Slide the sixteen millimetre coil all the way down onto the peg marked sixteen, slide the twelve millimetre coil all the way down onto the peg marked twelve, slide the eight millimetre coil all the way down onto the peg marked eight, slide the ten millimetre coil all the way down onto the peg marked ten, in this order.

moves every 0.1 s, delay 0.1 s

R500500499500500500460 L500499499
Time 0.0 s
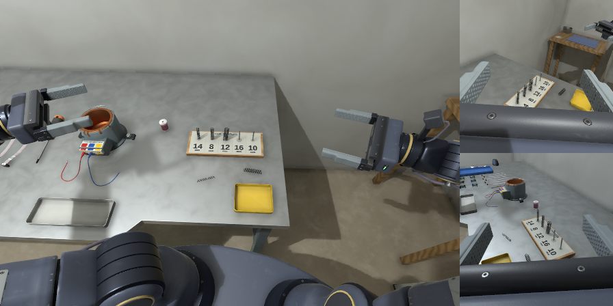C555 R554603338411514544543491590110e588541258 L420591347590507544544495411110e384574245

R497502502500499499460
R492506507499498496460
R485512514497496493500
R479517520496495490460
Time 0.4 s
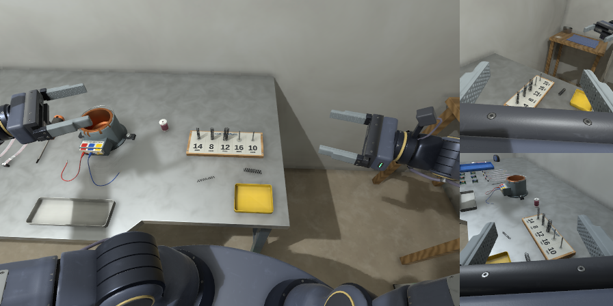C555 R551604340411517542541491591090e588541259 L420591347590507544544495411110e384574245

R473522526496494488460
R470525529495493486466
R467527532494492484500
R467527532494492483500
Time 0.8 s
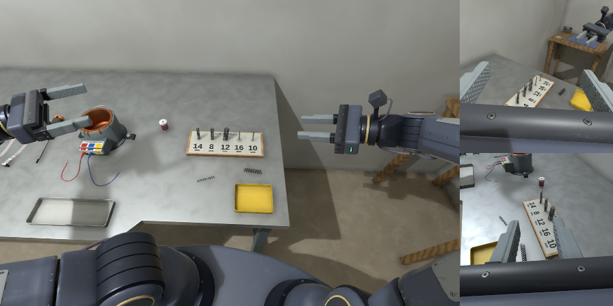C555 R540614351412536532531491595034e587543270 L420591347590507544544495411110e384574245

R466528533494492483500
R467528533494492483500
R468527532494492484500
R470526531495493484500
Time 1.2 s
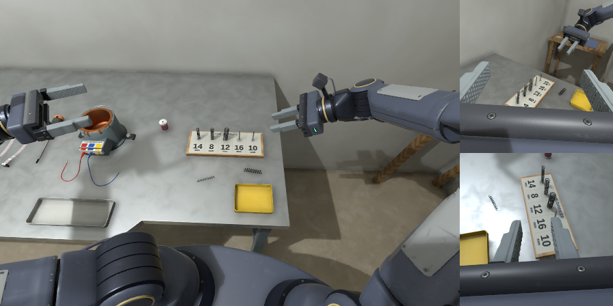C555 R526626365420558517517494598034e580548287 L420591347589507544544495411110e384574245

R472523528495493486500
R475520524496494488500
R481516519497495490500
R487511514498497492500
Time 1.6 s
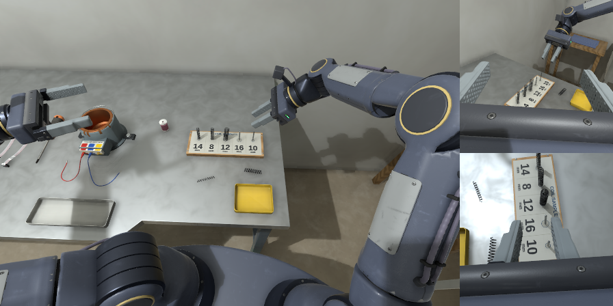C555 R514635376432573505506499600034e567555303 L420591347589507544544495411110e384574245

R493506508
R497502503
R501500500500500500500
hold
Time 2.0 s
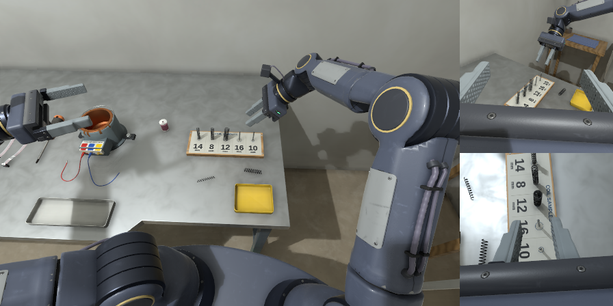C555 R512637379435576503504500600034e561559307 L421591347590507544544495411110e384574245

hold
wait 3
R501498498
hold
hold
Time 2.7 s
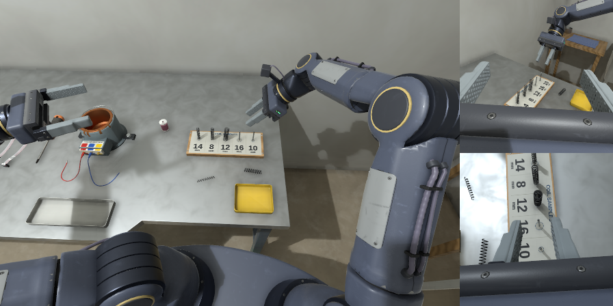C555 R512637379435576503504500600034e561559307 L420591347590507544544495411110e384574245

hold
R496505499
R491512499
R485520500500500501500
R481525500500500502500
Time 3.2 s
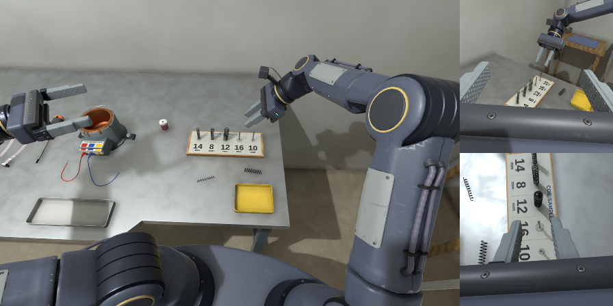C555 R510640379436576502504500600034e560560308 L420591347590507544544495411110e384574245

R479528500500500503500
R480525501501500502500
R483521501
R485518500
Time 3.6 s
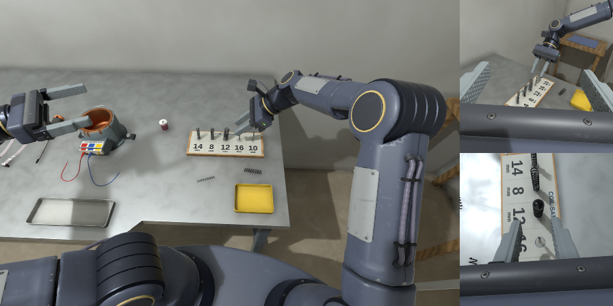C555 R502650380433575502504500600034e558566313 L420591347590507544544495411110e384574245

R487516499500500501500
R488514500
R489513499
R490510499
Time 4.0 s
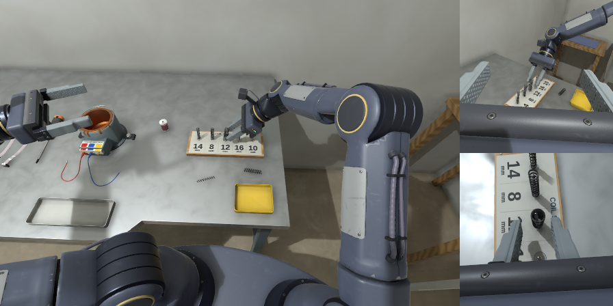C555 R496658380433574502504500600034e555570317 L421591347590507544544495411110e384574245

R494505499
hold
hold
hold
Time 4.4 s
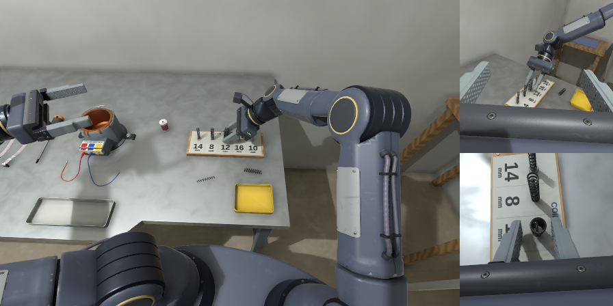C555 R493660380433574502504500600034e553572318 L421591347590507544544495411110e384574245

R501500499500500500466
hold
hold
hold
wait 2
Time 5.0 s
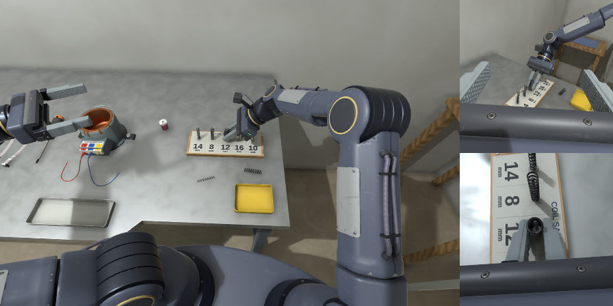C555 R493661380433574502504500600015e553572318 L421591347590507544544495411110e384574245

R501495499
R501488499
R501478499
R500471499
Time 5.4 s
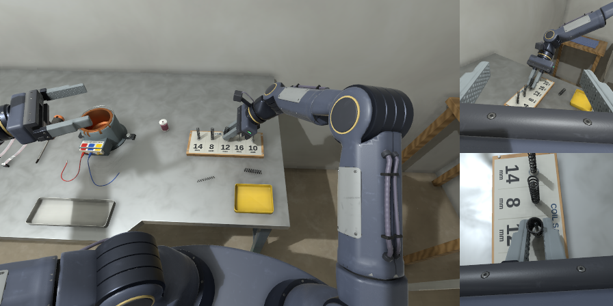C555 R493658380433574502504500600015e553571317 L421591347590507544544495411110e384574245

R503468499501500499500
R507468499500500498500
R515476498500500496500
R524490498500500493500
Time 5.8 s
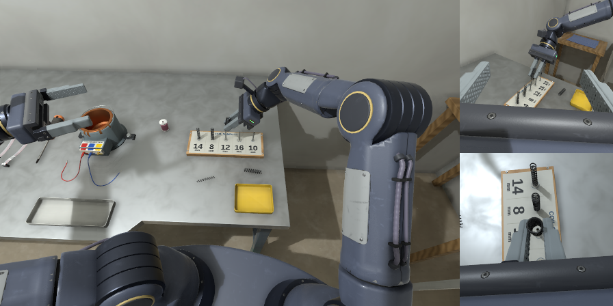C555 R495645380434575503504500600015e553565313 L421591347590507544544495410110e384574245

R527501497500500491500
R523504498499500492500
R515502498499500495500
hold
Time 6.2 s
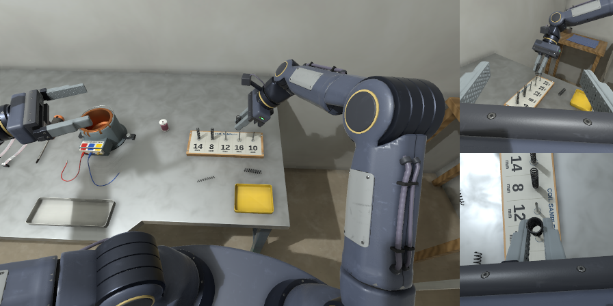C555 R504645379443582502504500600015e553561310 L421591347590507544544495410110e384574245

R503500499
hold
hold
R500503500501500500500
R499507500
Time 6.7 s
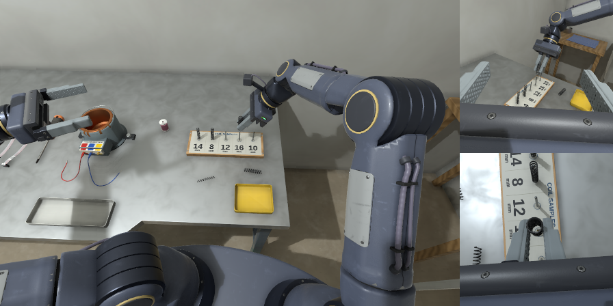C555 R505646379443582502504500600015e553561310 L421591347590507544544495411110e384574245

R499510499501500501500
R500509499
R501511499
R501514499
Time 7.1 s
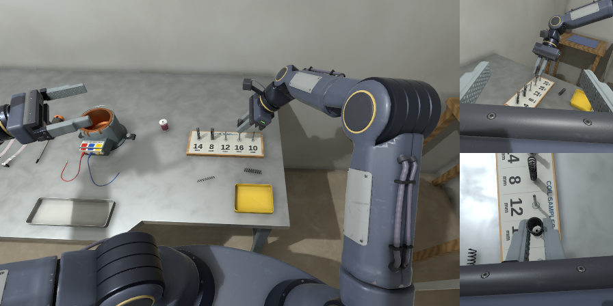C555 R505650380443582503504499600015e554563311 L421591347590507544544495411110e384574245

R501518498
R501520499
R501519499
R501516499
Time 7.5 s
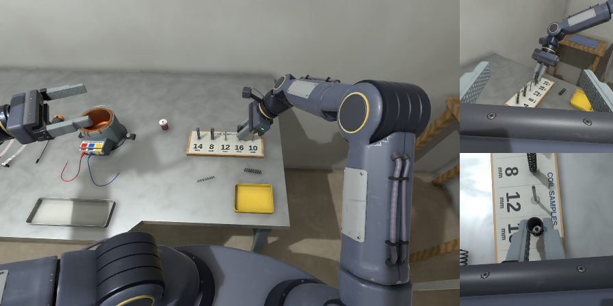C555 R505657380443582503504499600015e554566314 L421591347590507544544495411110e384574245

R500508499
R500503499
hold
hold
R501500499500500500519
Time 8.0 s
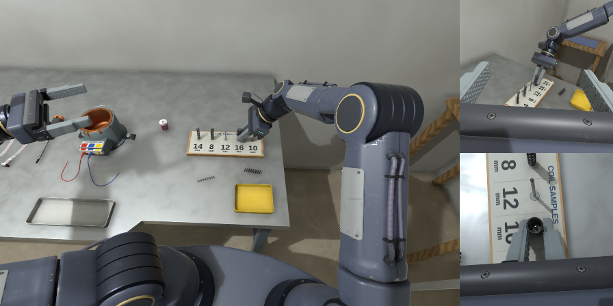C555 R505661380443582503504499600015e554568315 L421591347590507544544495411110e384574245

hold
hold
hold
hold
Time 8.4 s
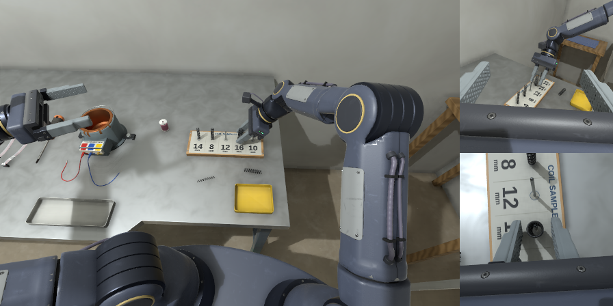C555 R505661380443582503504499600034e554568315 L421591347590507544544495411110e384574245

hold
R501494499
R502486499
R504477499
R505469499
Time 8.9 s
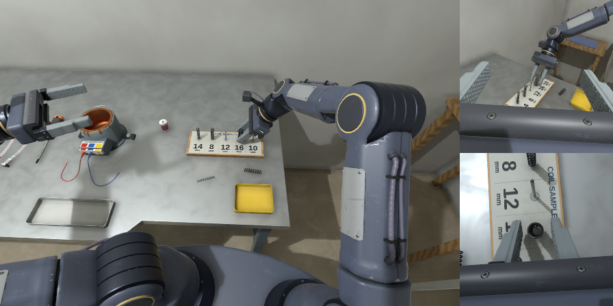C555 R505659380443582503504499600034e554567314 L421591347590507544544495411110e384574245

R497469499
R481476500500500499500
R466487500
R457495500499500498500
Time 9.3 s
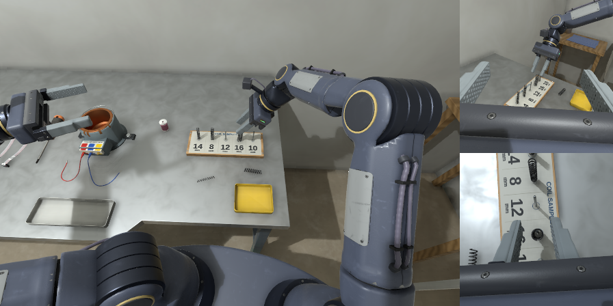C555 R503648380443582503504499600034e552562311 L420591347590507544544495410110e384574245

R458500500e469507503
R466505500500500499500
R477510500
R487516500
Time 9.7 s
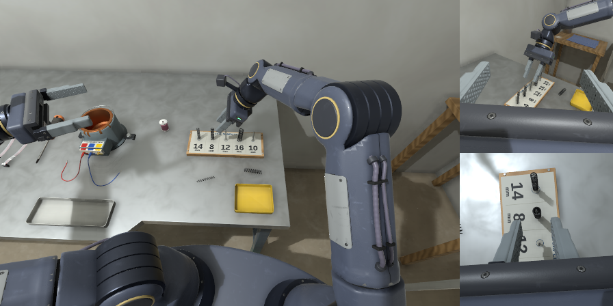C555 R487647380445584502504500600034e541564312 L421591347590507544544495411110e384574245

R492519499
R495521499
R497519499
R498517499
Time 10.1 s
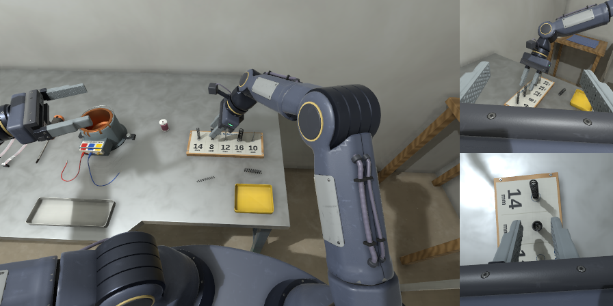C555 R482655380445584502504500600034e538568314 L421591347590507544544495411110e384574245

R498513499
hold
hold
hold
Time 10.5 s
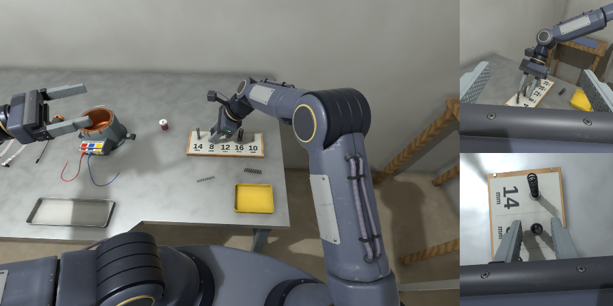C555 R481661380445584502504500600034e538571316 L421591347590507544544495411110e384574245

R501499499500500500466
hold
hold
hold
hold
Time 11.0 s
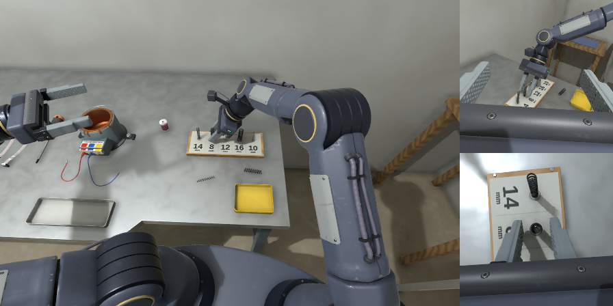C555 R481660380445584502504500600024e538571316 L421591347590507544544495411110e384574245

hold
hold
hold
R501495499
R501488499
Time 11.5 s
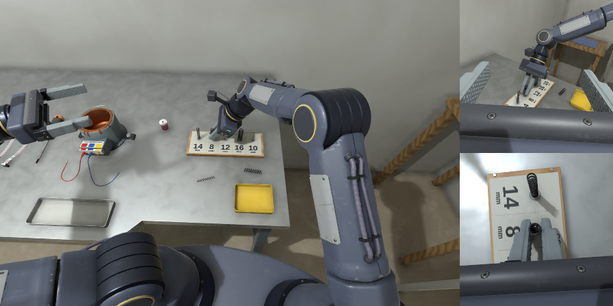C555 R481660380445584502504500600011e538571316 L421591347590507544544495411110e384574245

R501479499
R501471499
R503468499
R506468499500499499500
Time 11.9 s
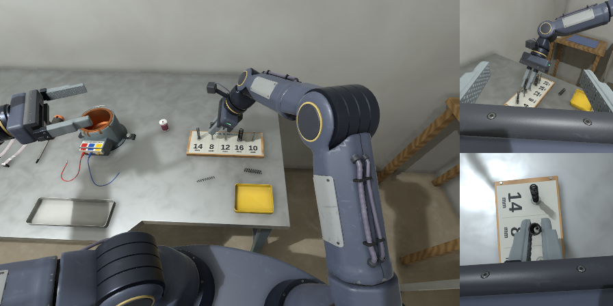C555 R481651380445584502504500600011e538568314 L421591347590507544544495411110e384574245

R514477498500500498500
R524490498500500498500
R527502497500500498500
R523505498500500498500
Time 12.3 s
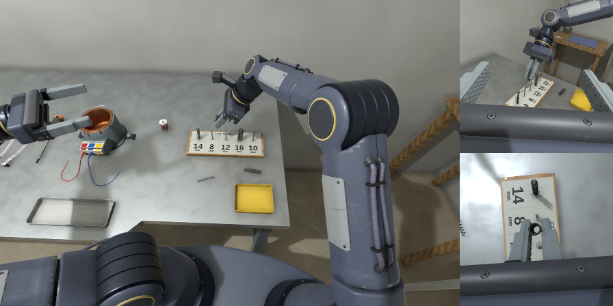C555 R488644380447585502504500600011e541563311 L421591347590507544544495410110e384574245

R514503498500500498500
hold
hold
hold
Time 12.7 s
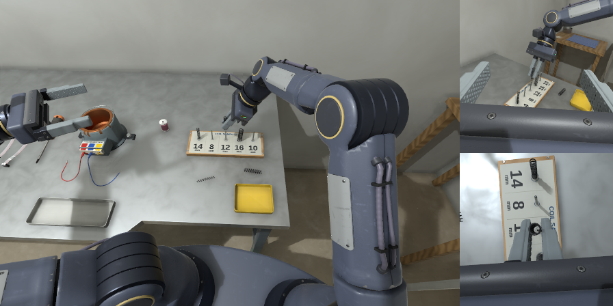C555 R493646380449586502504500600011e543562310 L421591347590507544544495411110e384574245

R501503500
R502507500500500499500
R502509500
R501508499
R500510499
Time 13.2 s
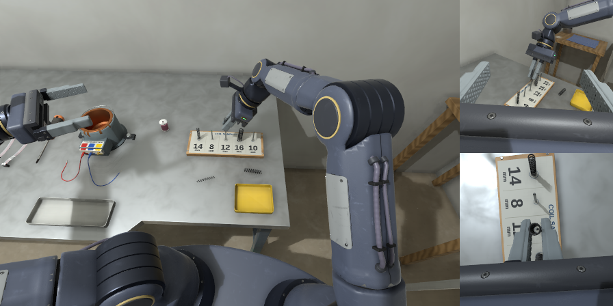C555 R493648380450586502504500600011e543563311 L421591347590507544544495411110e384574245

R500514499
R501518499
R501520498
R500518499
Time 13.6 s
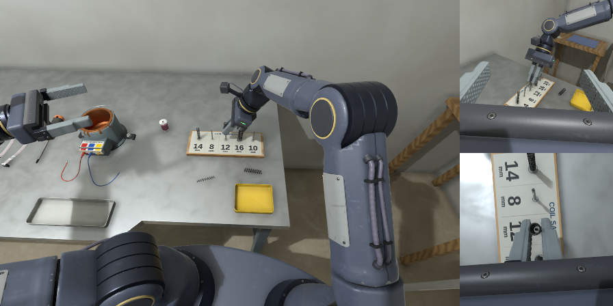C555 R493654380450586502504500600011e542566313 L421591347590507544544495411110e384574245

R500516499
R501509499
hold
hold
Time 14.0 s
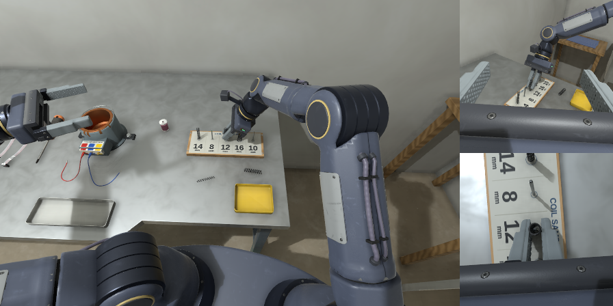C555 R493660380450586502504500600011e542569315 L421591347590507544544495411110e384574245

hold
R501500499500500500515
hold
hold
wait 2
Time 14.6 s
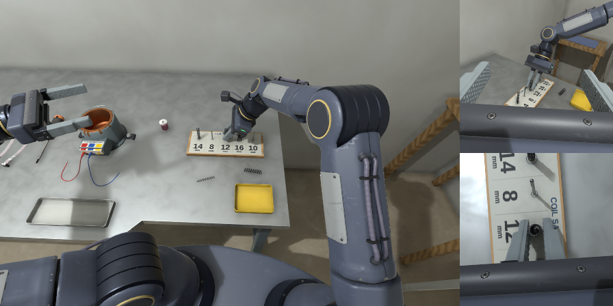C555 R493661380450586502504500600022e542569315 L421591347590507544544495411110e384574245

hold
R500497499
R501490499
R503482499
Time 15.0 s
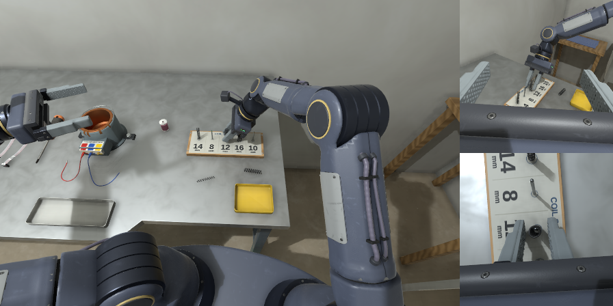C555 R493660380450586502504500600026e542569315 L421591347590507544544495411110e384574245

R505472499
R505468498500500499500
R502468494500499496500
R499475489501498492500
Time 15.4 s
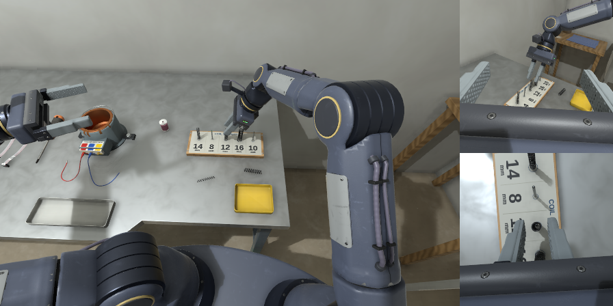C555 R495649380451587502504500600026e543564312 L421591347590507544544495410110e384574245

R494486484502497488500
R491496479502496484500
R489500476502495482500
R489501475502495481500
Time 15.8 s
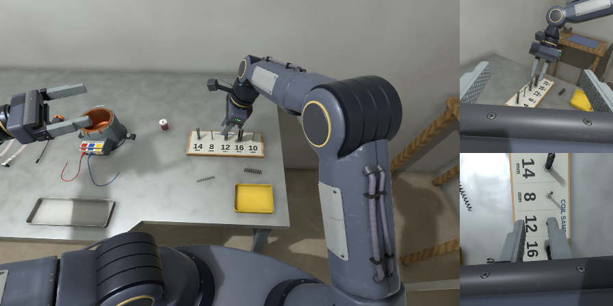C555 R492645373467594502499497600026e536558305 L421591347590507544544495410110e384574245

R489501475502495481500
R489500476502495481500
R489499476502495481500
R489500476502495481500
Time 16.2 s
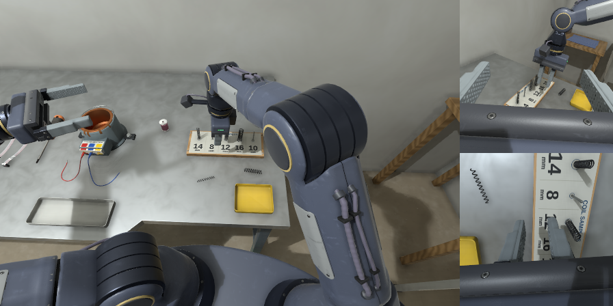C555 R487645363493600504491496599026e522556296 L421591347590507544544495410110e384574245

R489501477503495481500
R489503477503495481500
R489504477502496481500
R489507477502496481500
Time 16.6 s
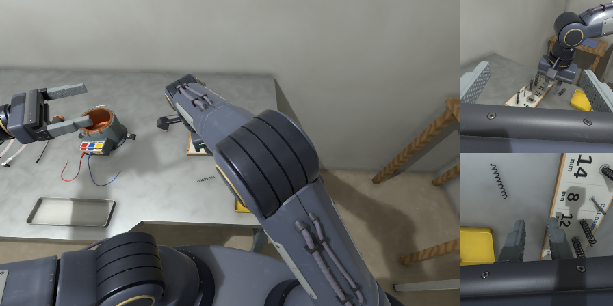C555 R482646354519598508483495598026e508558287 L421591347590507544544495411110e385574245

R489510477502495481500
R489512477502495482500
R491512480502496484500
R492512482502497486500
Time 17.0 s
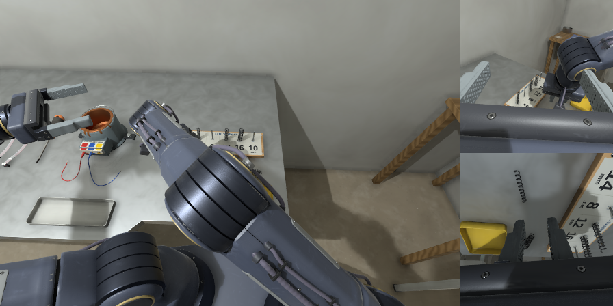C555 R478651345543589513476498597026e495565280 L421591347590507544544495411110e385574245

R494509487502498489500
R496506491501498493500
R499503495
R500501497500500499500
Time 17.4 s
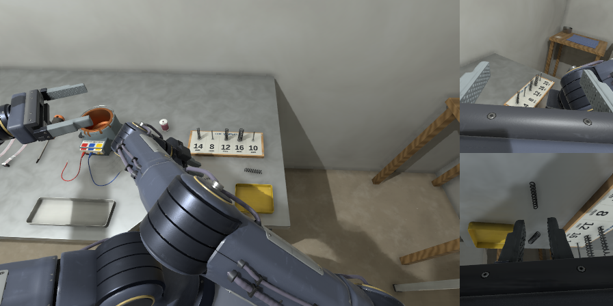C555 R475654341555582516472500596026e487572275 L421591347590507544544495411110e385574245

R501500499
hold
hold
hold
R504506500
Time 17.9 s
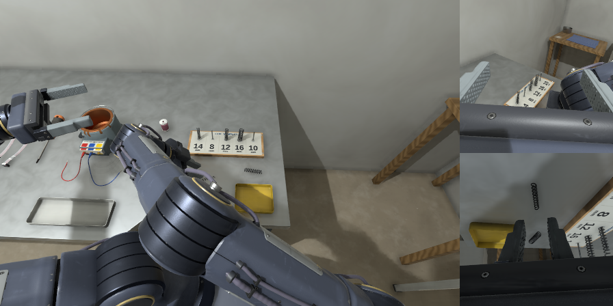C555 R475654341555582516472500596026e487573275 L421591347590507544544495411110e385574245

R508513501
R512519502500499500500
R513521503
R511519502
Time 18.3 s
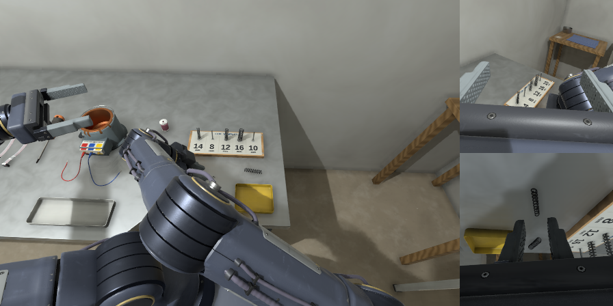C555 R478660341555582516472500596026e486574276 L421591347590507544544495411110e385574245

R509515502
R507511501
R506509501
R504506500
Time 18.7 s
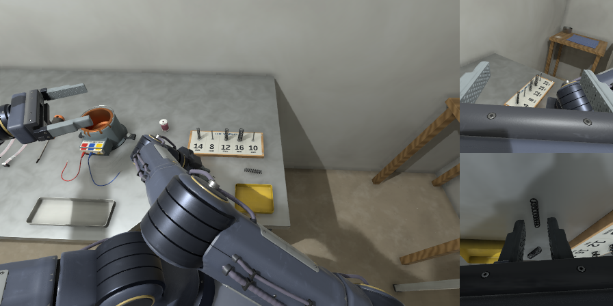C555 R482666342555582516472500596026e486575277 L421591347590507544544495411110e385574245

hold
hold
R501499500500500500474
hold
hold
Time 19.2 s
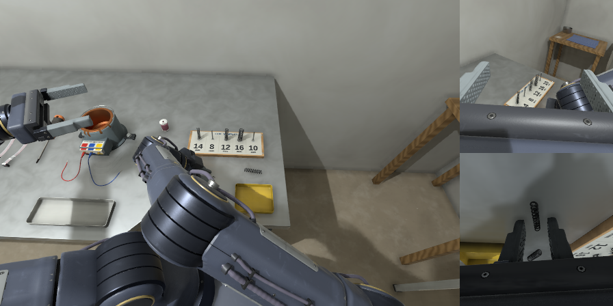C555 R482667343555582516471500596026e486576278 L421591347590507544544495411110e385574245

hold
hold
hold
hold
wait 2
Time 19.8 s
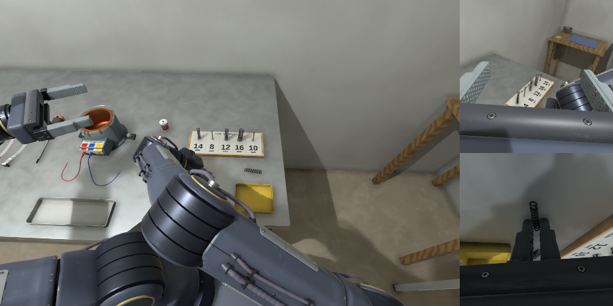C555 R482667343555582516472500596007e486576278 L421591347590507544544495411110e385574245

hold
R500498499
R500492499
R501484500500501501500
R501480502502502503500
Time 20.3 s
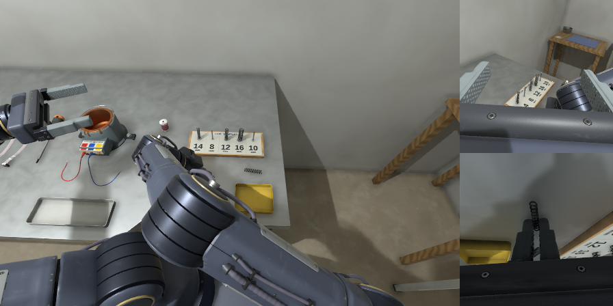C555 R482665343555582516472500596007e486576278 L421591347590507544544495411110e385574245

R502481505503505506500
R501487507505507509500
R501492510506509512500
R501495511507511513500
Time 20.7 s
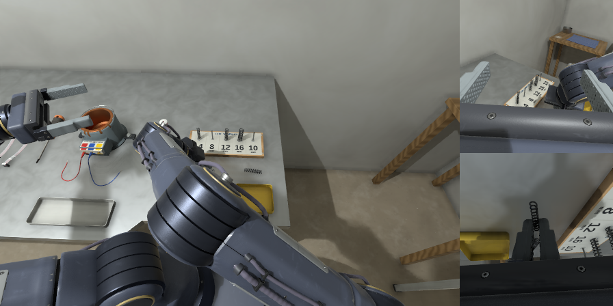C555 R482659345548586517479493598007e489570277 L421591347590507544544495410110e385574245

R501495511507511514500
R501495511508511514500
R501495510508511514500
R501495510508511514500
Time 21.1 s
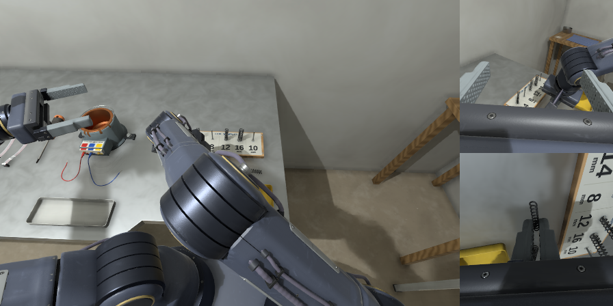C555 R482657350533592520498480598007e494565278 L421591347590507544544495410110e385574245

R501494511508511514500
R501494511508511514500
R501494511507511514500
R501495510507510514500
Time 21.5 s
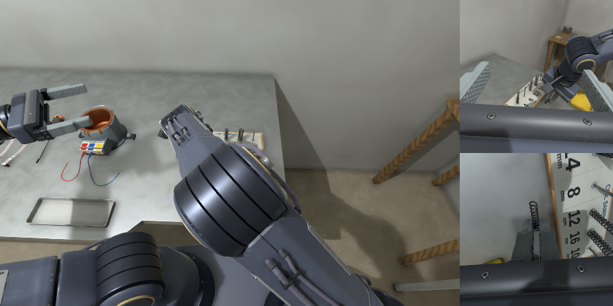C555 R482655355518595526518471594007e499560278 L421591347590507544544495410110e385574245

R500494511508511514500
R501494510508511514500
R501494511508511514500
R501494511508511514500
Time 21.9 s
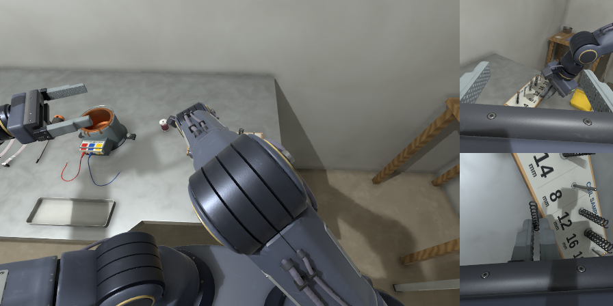C555 R482653359504594534538467587007e503556278 L421591347590507544544495410110e385574245

R501493511508511514500
R501493510507511514500
R501493510507511514500
R501494511508511514500
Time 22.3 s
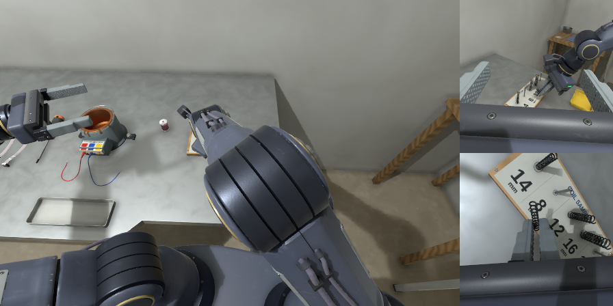C555 R482651364492590544558469575007e507553278 L421591347590507544544495410110e384574245

R502493511508510514500
R502493511508511514500
R502493511508511514500
R501492512508511514500
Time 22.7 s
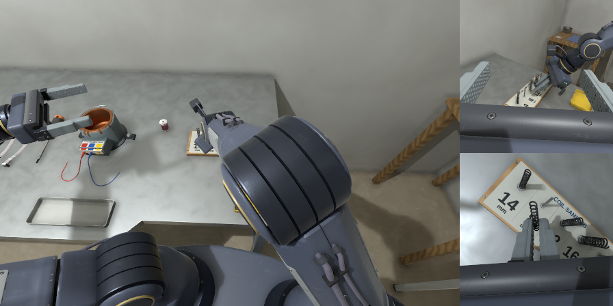C555 R483648369483582555574474562007e510551278 L421591347590507544544495411110e384574245

R502492512507511514500
R503492512507511514500
R503492512508510514500
R503491513508511514500e517498513
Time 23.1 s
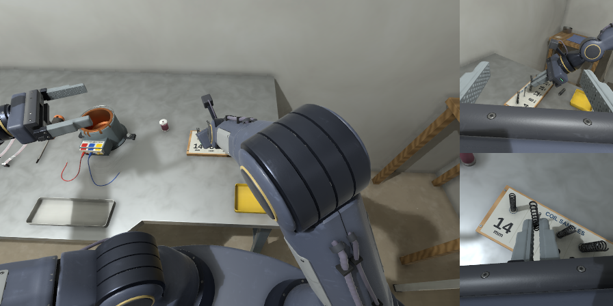C555 R483645374477571566587485547007e515550281 L421591347590507544544495411110e384574245

R504492512507510513500
R503495510506509511500
R501498508505507509500
R498506504503505506500e509506516
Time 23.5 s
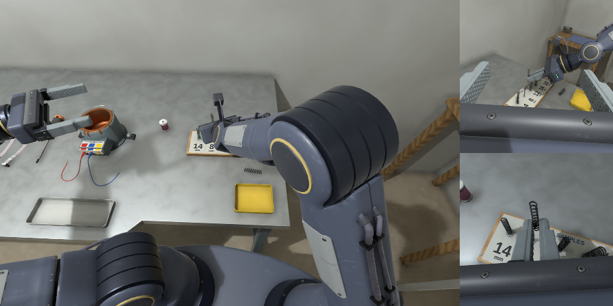C555 R484643379475561576594497534007e522549287 L421591347590507544544495411110e384574245

R497511500502502503500
R498508499
hold
R500499499
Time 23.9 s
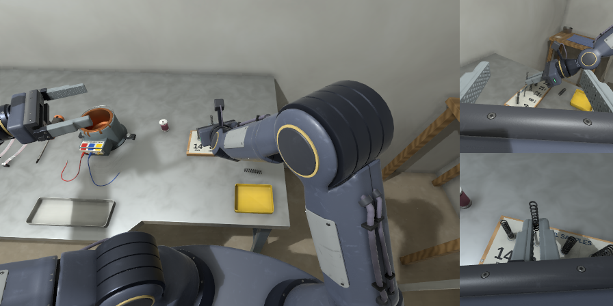C555 R483646380475558578595500531007e525552292 L421591347590507544544495411110e384574245

hold
R501500499
R500502499
R499504499
R499505499
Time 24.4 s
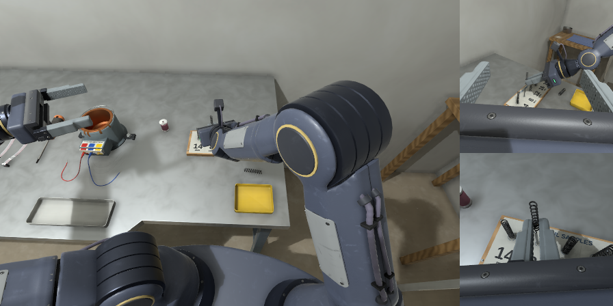C555 R483647380475558578595500531007e525552293 L421591347590507544544495411110e384574245

R500505499
R500505499
R500505499
R500505499
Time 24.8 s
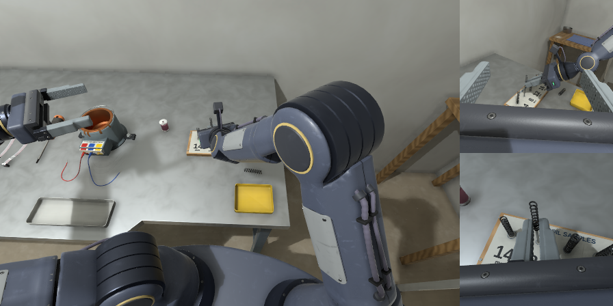C555 R482649380475558578595500531007e524553295 L421591347590507544544495411110e384574245

R501505499
R501505499
R501505499
R500506499
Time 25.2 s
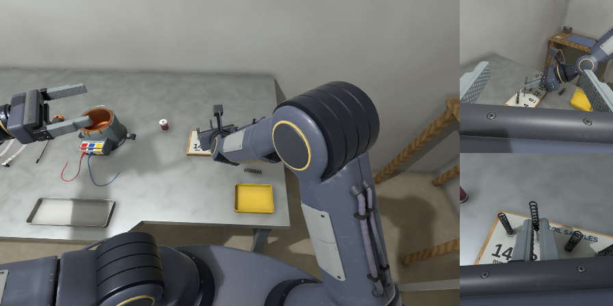C555 R482651380475558578595500531007e525555296 L421591347590507544544495411110e384574245

R500505499
R501505499
R501505499
R501506499
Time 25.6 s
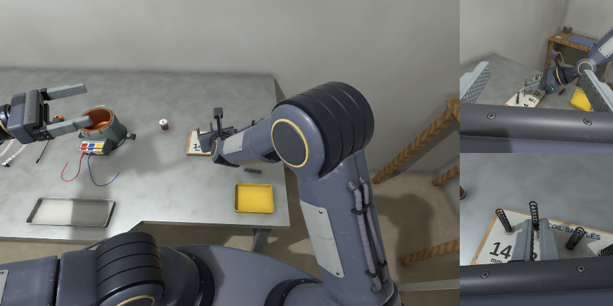C555 R482654380475558578595500531007e525556298 L421591347590507544544495411110e384574245

R501505499
R501505499e502504506
R501505499e503505506
R500505499e503505506
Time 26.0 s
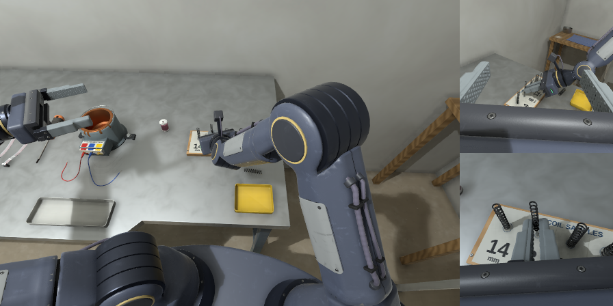C555 R482657380475558578595500531007e525558300 L421591347590507544544495411110e384574245

R500506499e502505506
R501505499
R501505499
R501505499
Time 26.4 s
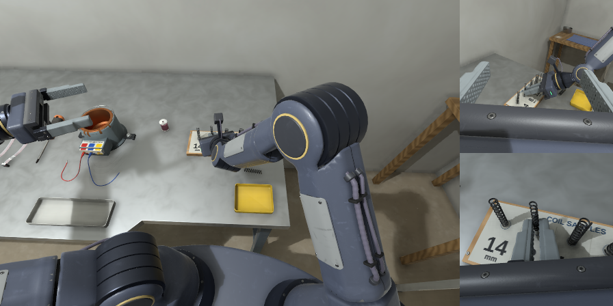C555 R482659380475558578595500531007e526559303 L421591347590507544544495411110e384574245

R501506499
R500505499
R500503499
hold
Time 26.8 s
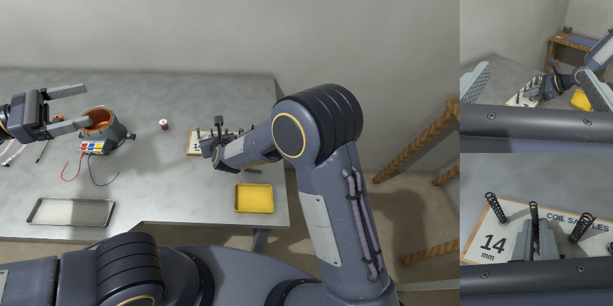C555 R482661380475558578595500531007e526561304 L421591347590507544544495411110e384574245

hold
R501501499499500500521
hold
hold
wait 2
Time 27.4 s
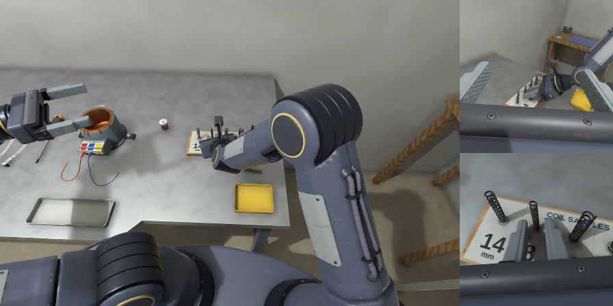C555 R482662380475558578595500531027e526561304 L421591347590507544544495411110e384574245

hold
R501495498
R501488496
R502479495
R502471493
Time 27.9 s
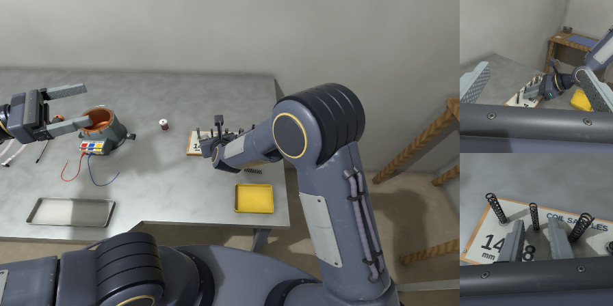C555 R482660380475558578595500530028e526560303 L421591347590507544544495411110e384574245

R502467493500499500500
R501467493500497499500
R499474495499493498500
R496486499497488497500
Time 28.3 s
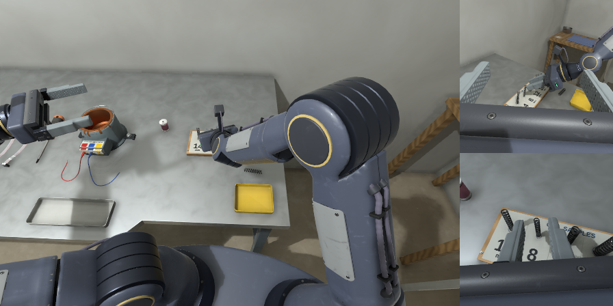C555 R483648377474558577595499532028e529552295 L421591347590507544544495410110e384574245

R495496502496485496500
R494500503496482495500
R493500502497481495500
R493500501497481496500
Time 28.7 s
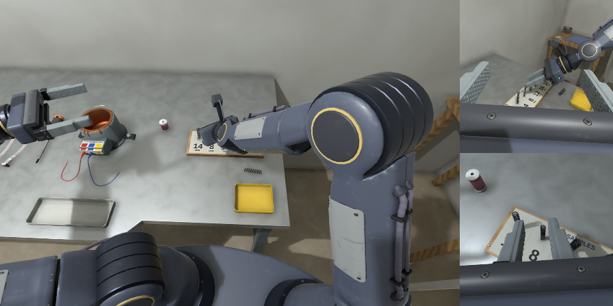C555 R481644378463563568586496550028e535550295 L421591347590507544544495411110e384574245

R494499501496482496500
R494499501496482496500
R494499501496482495500
R495500501496482495500
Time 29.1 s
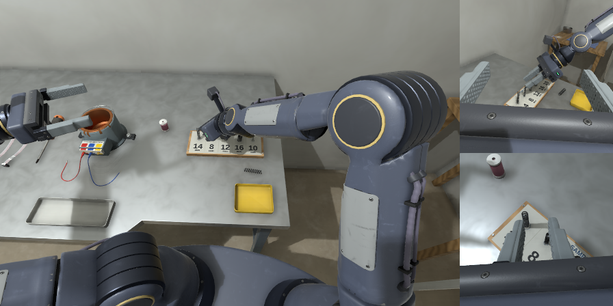C555 R478644379452569554570494571028e543553301 L421591347590507544544495411110e384574245

R495500501496481496500e512513515
R495500501496481496500e512515517
R495499501497482496500 L502499499
R495499500497482495500
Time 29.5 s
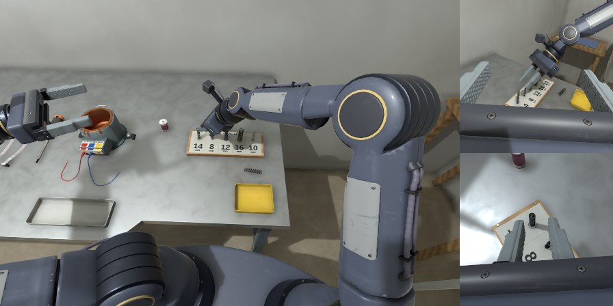C555 R475645380445575536549494587028e547557306 L421591347590507544544495411110e384574245

R495500500496482495500
R496500501496481496500
R496500500496483496500
R497499500497485496500
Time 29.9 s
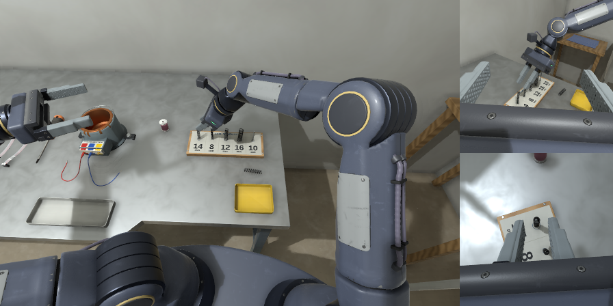C555 R473645380443580517524497597028e547564312 L421591347590507544544495411110e384574245

R496502500498488497500
R497509500498490498500
R497516500499494499500
R497519500
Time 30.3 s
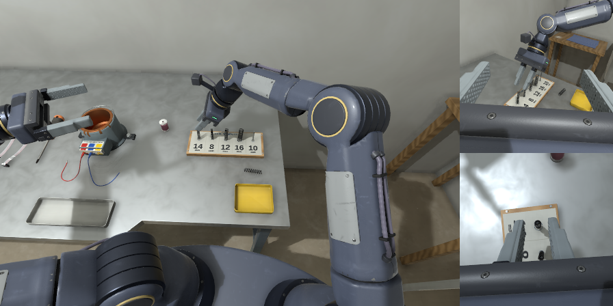C555 R471647381445584504506500600028e544570316 L421591347590507544544495411110e384574245

R497520499
R498520499
R498520499
R498518499500500500500
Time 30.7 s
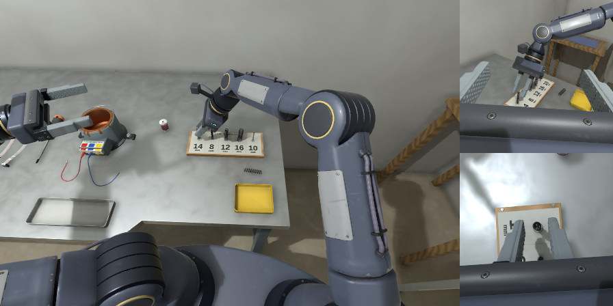C555 R470655381445584502504500600028e542575319 L421591347590507544544495411110e384574245

R498514498
hold
hold
hold
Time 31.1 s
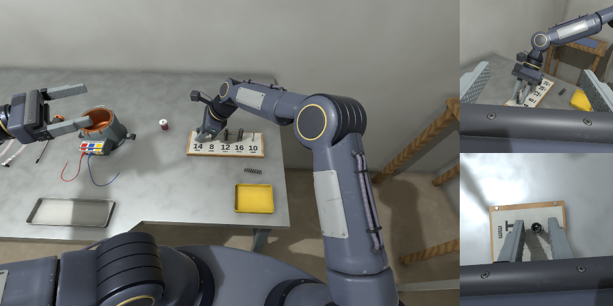C555 R469661381445584502504500600028e541578320 L421591347590507544544495411110e384574245

R501499499500500500472
hold
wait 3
R500499499
hold
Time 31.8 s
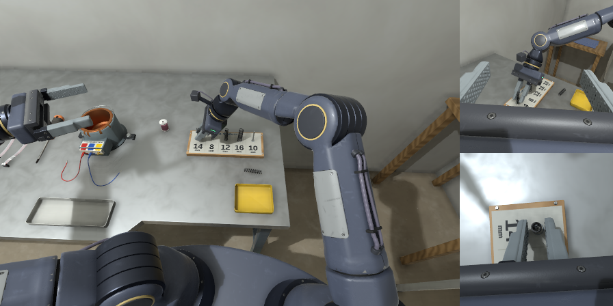C555 R469661381445584502504500600012e541578321 L421591347590507544544495411110e384574245

hold
R501495499
R501487499
R500477499
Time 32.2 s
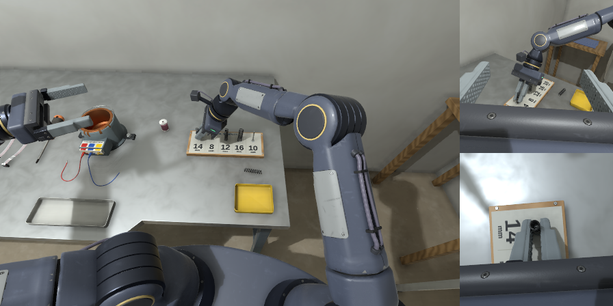C555 R469660381446584502504500600009e541578320 L421591347590507544544495411110e384574245

R500468499
R504464499
R512466498
R525475498
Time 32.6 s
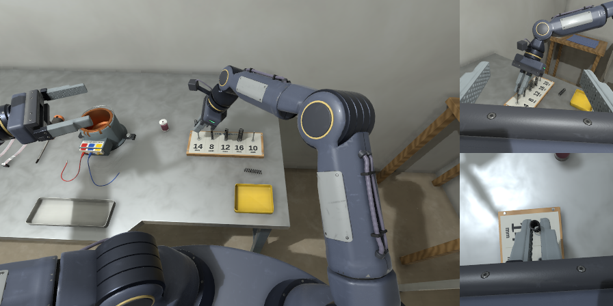C555 R470649381446584502504500600009e541572317 L421591347590507544544495411110e384574245

R540487498500500499500
R551497497
R557500496500500499500
R557500496500500499500
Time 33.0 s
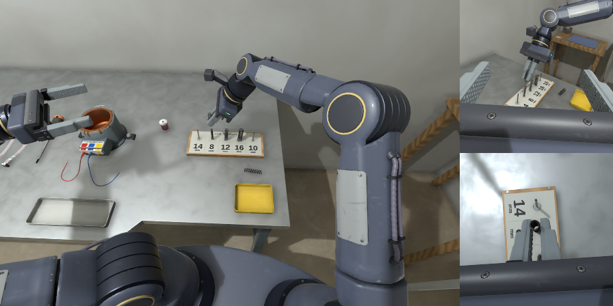C555 R484643380446584502504500600009e551566314 L421591347590507544544495410110e384574245

R557500497500500498500
R554501497e530497493
R547501497e526499494
R536503497499500499500e519500496
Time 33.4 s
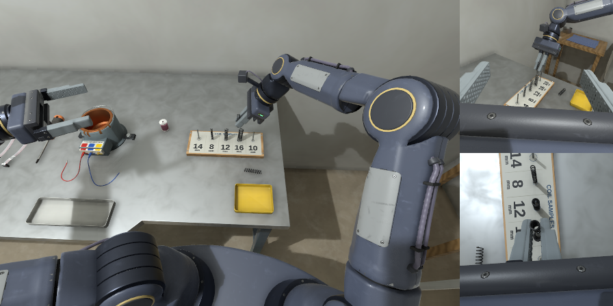C555 R506643379448585503504499600009e564563310 L421591347590507544544495410110e384574245

R523507498
R511509498
R505506499
hold
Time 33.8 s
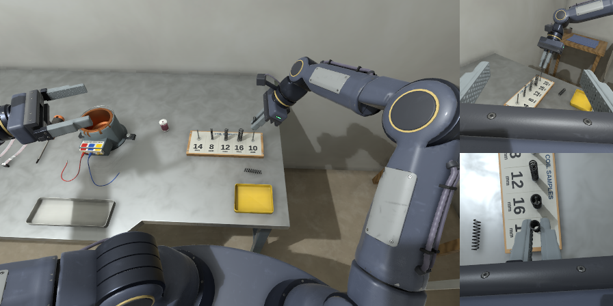C555 R517646379448586502504500600009e570564310 L421591347590507544544495411110e384574245

hold
hold
R500501499501500502500
R501503499502500503500
R501506499
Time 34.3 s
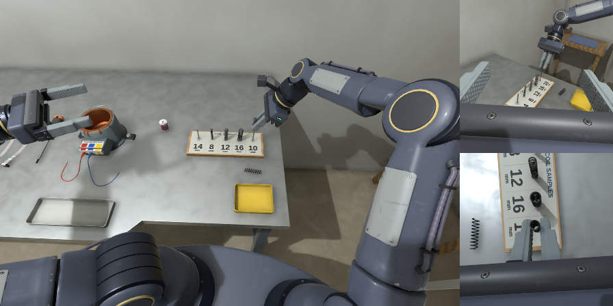C555 R517646379448585502504500600009e570564310 L421591347590507544544495411110e384574245

R501506500501500502500
R500507499
R501508499
R500511499
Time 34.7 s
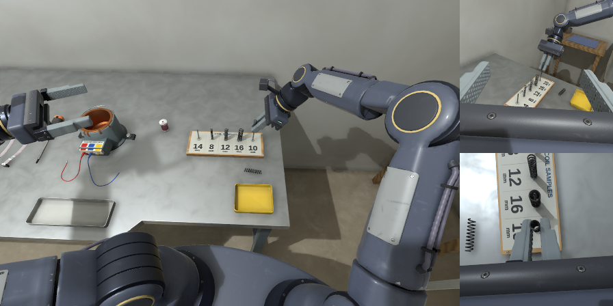C555 R517649379445584503504499600009e572565310 L421591347590507544544495411110e384574245

R501515499
R501518499
R501518499
R501517499
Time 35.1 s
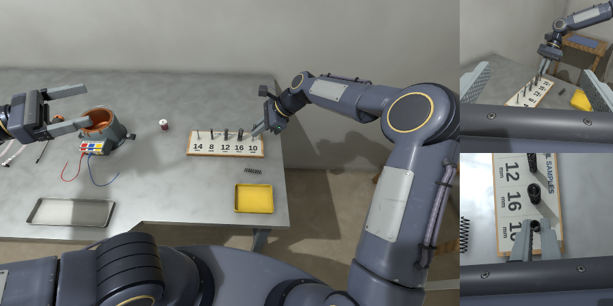C555 R517655379445584503504499600009e572568312 L421591347590507544544495411110e384574245

R501513499
R500508499
R500502499
hold
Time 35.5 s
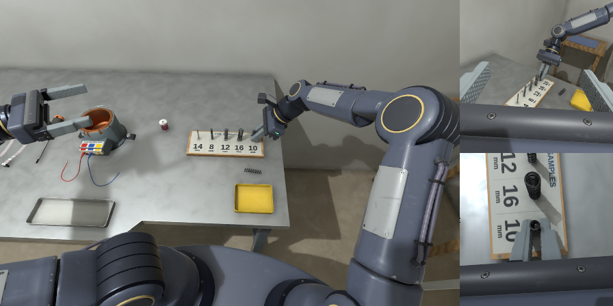C555 R517661379445584503504499600009e572571314 L421591347590507544544495411110e384574245

hold
R501500499500500500523
hold
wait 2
R500499499
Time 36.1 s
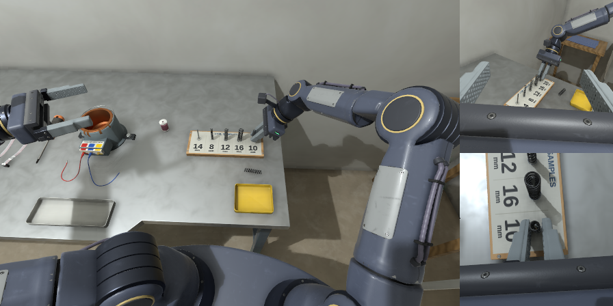C555 R517661379445584503504499600020e572571314 L421591347590507544544495411110e384574245

hold
R501494499
R503487499
R504478499
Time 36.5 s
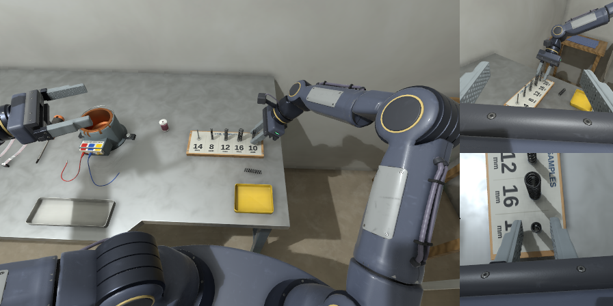C555 R517661379445584503504499600032e572570314 L421591347590507544544495411110e384574245

R505470499
R506465499
R508464499
R512462498
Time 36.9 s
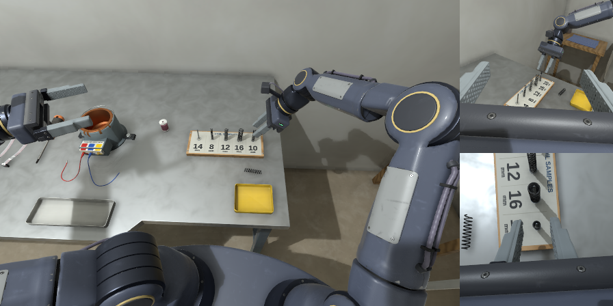C555 R519649379445584503504499600032e572565310 L421591347590507544544495410110e384574245

R516458498
R518456498
R517460498
R514468498
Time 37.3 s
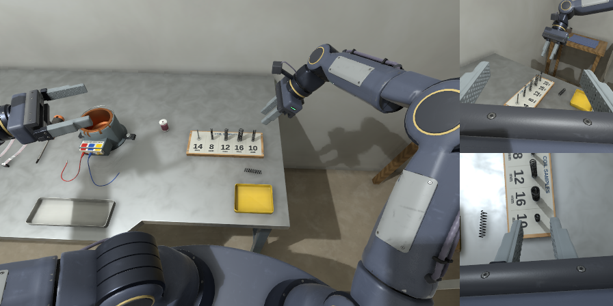C555 R524633379445584504504498600032e574559304 L421591347590507544544495410110e384574245

R511477498
R507486498
hold
hold
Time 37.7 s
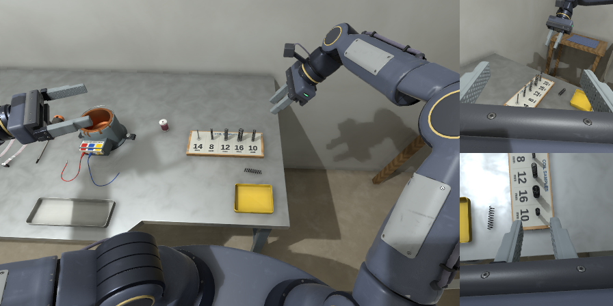C555 R529623378445584503504499600032e575556301 L421591347590507544544495410110e384574245

hold
hold
hold
hold
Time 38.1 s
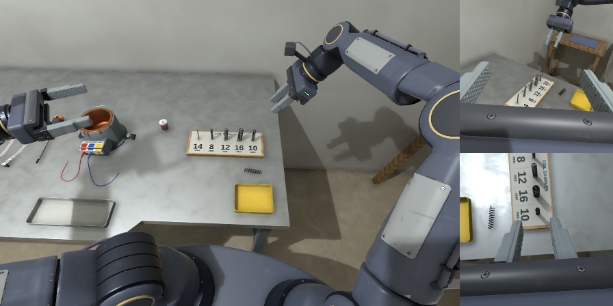C555 R529623378445584503504499600032e575556301 L421591347590507544544495411110e384574245

hold
hold
hold
hold
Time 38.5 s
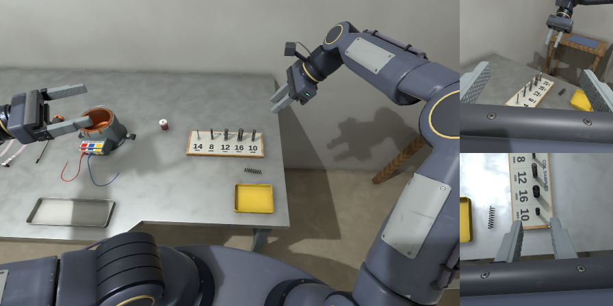C555 R529623378445584503504499600032e575556301 L421591347590507544544495411110e384574245

done
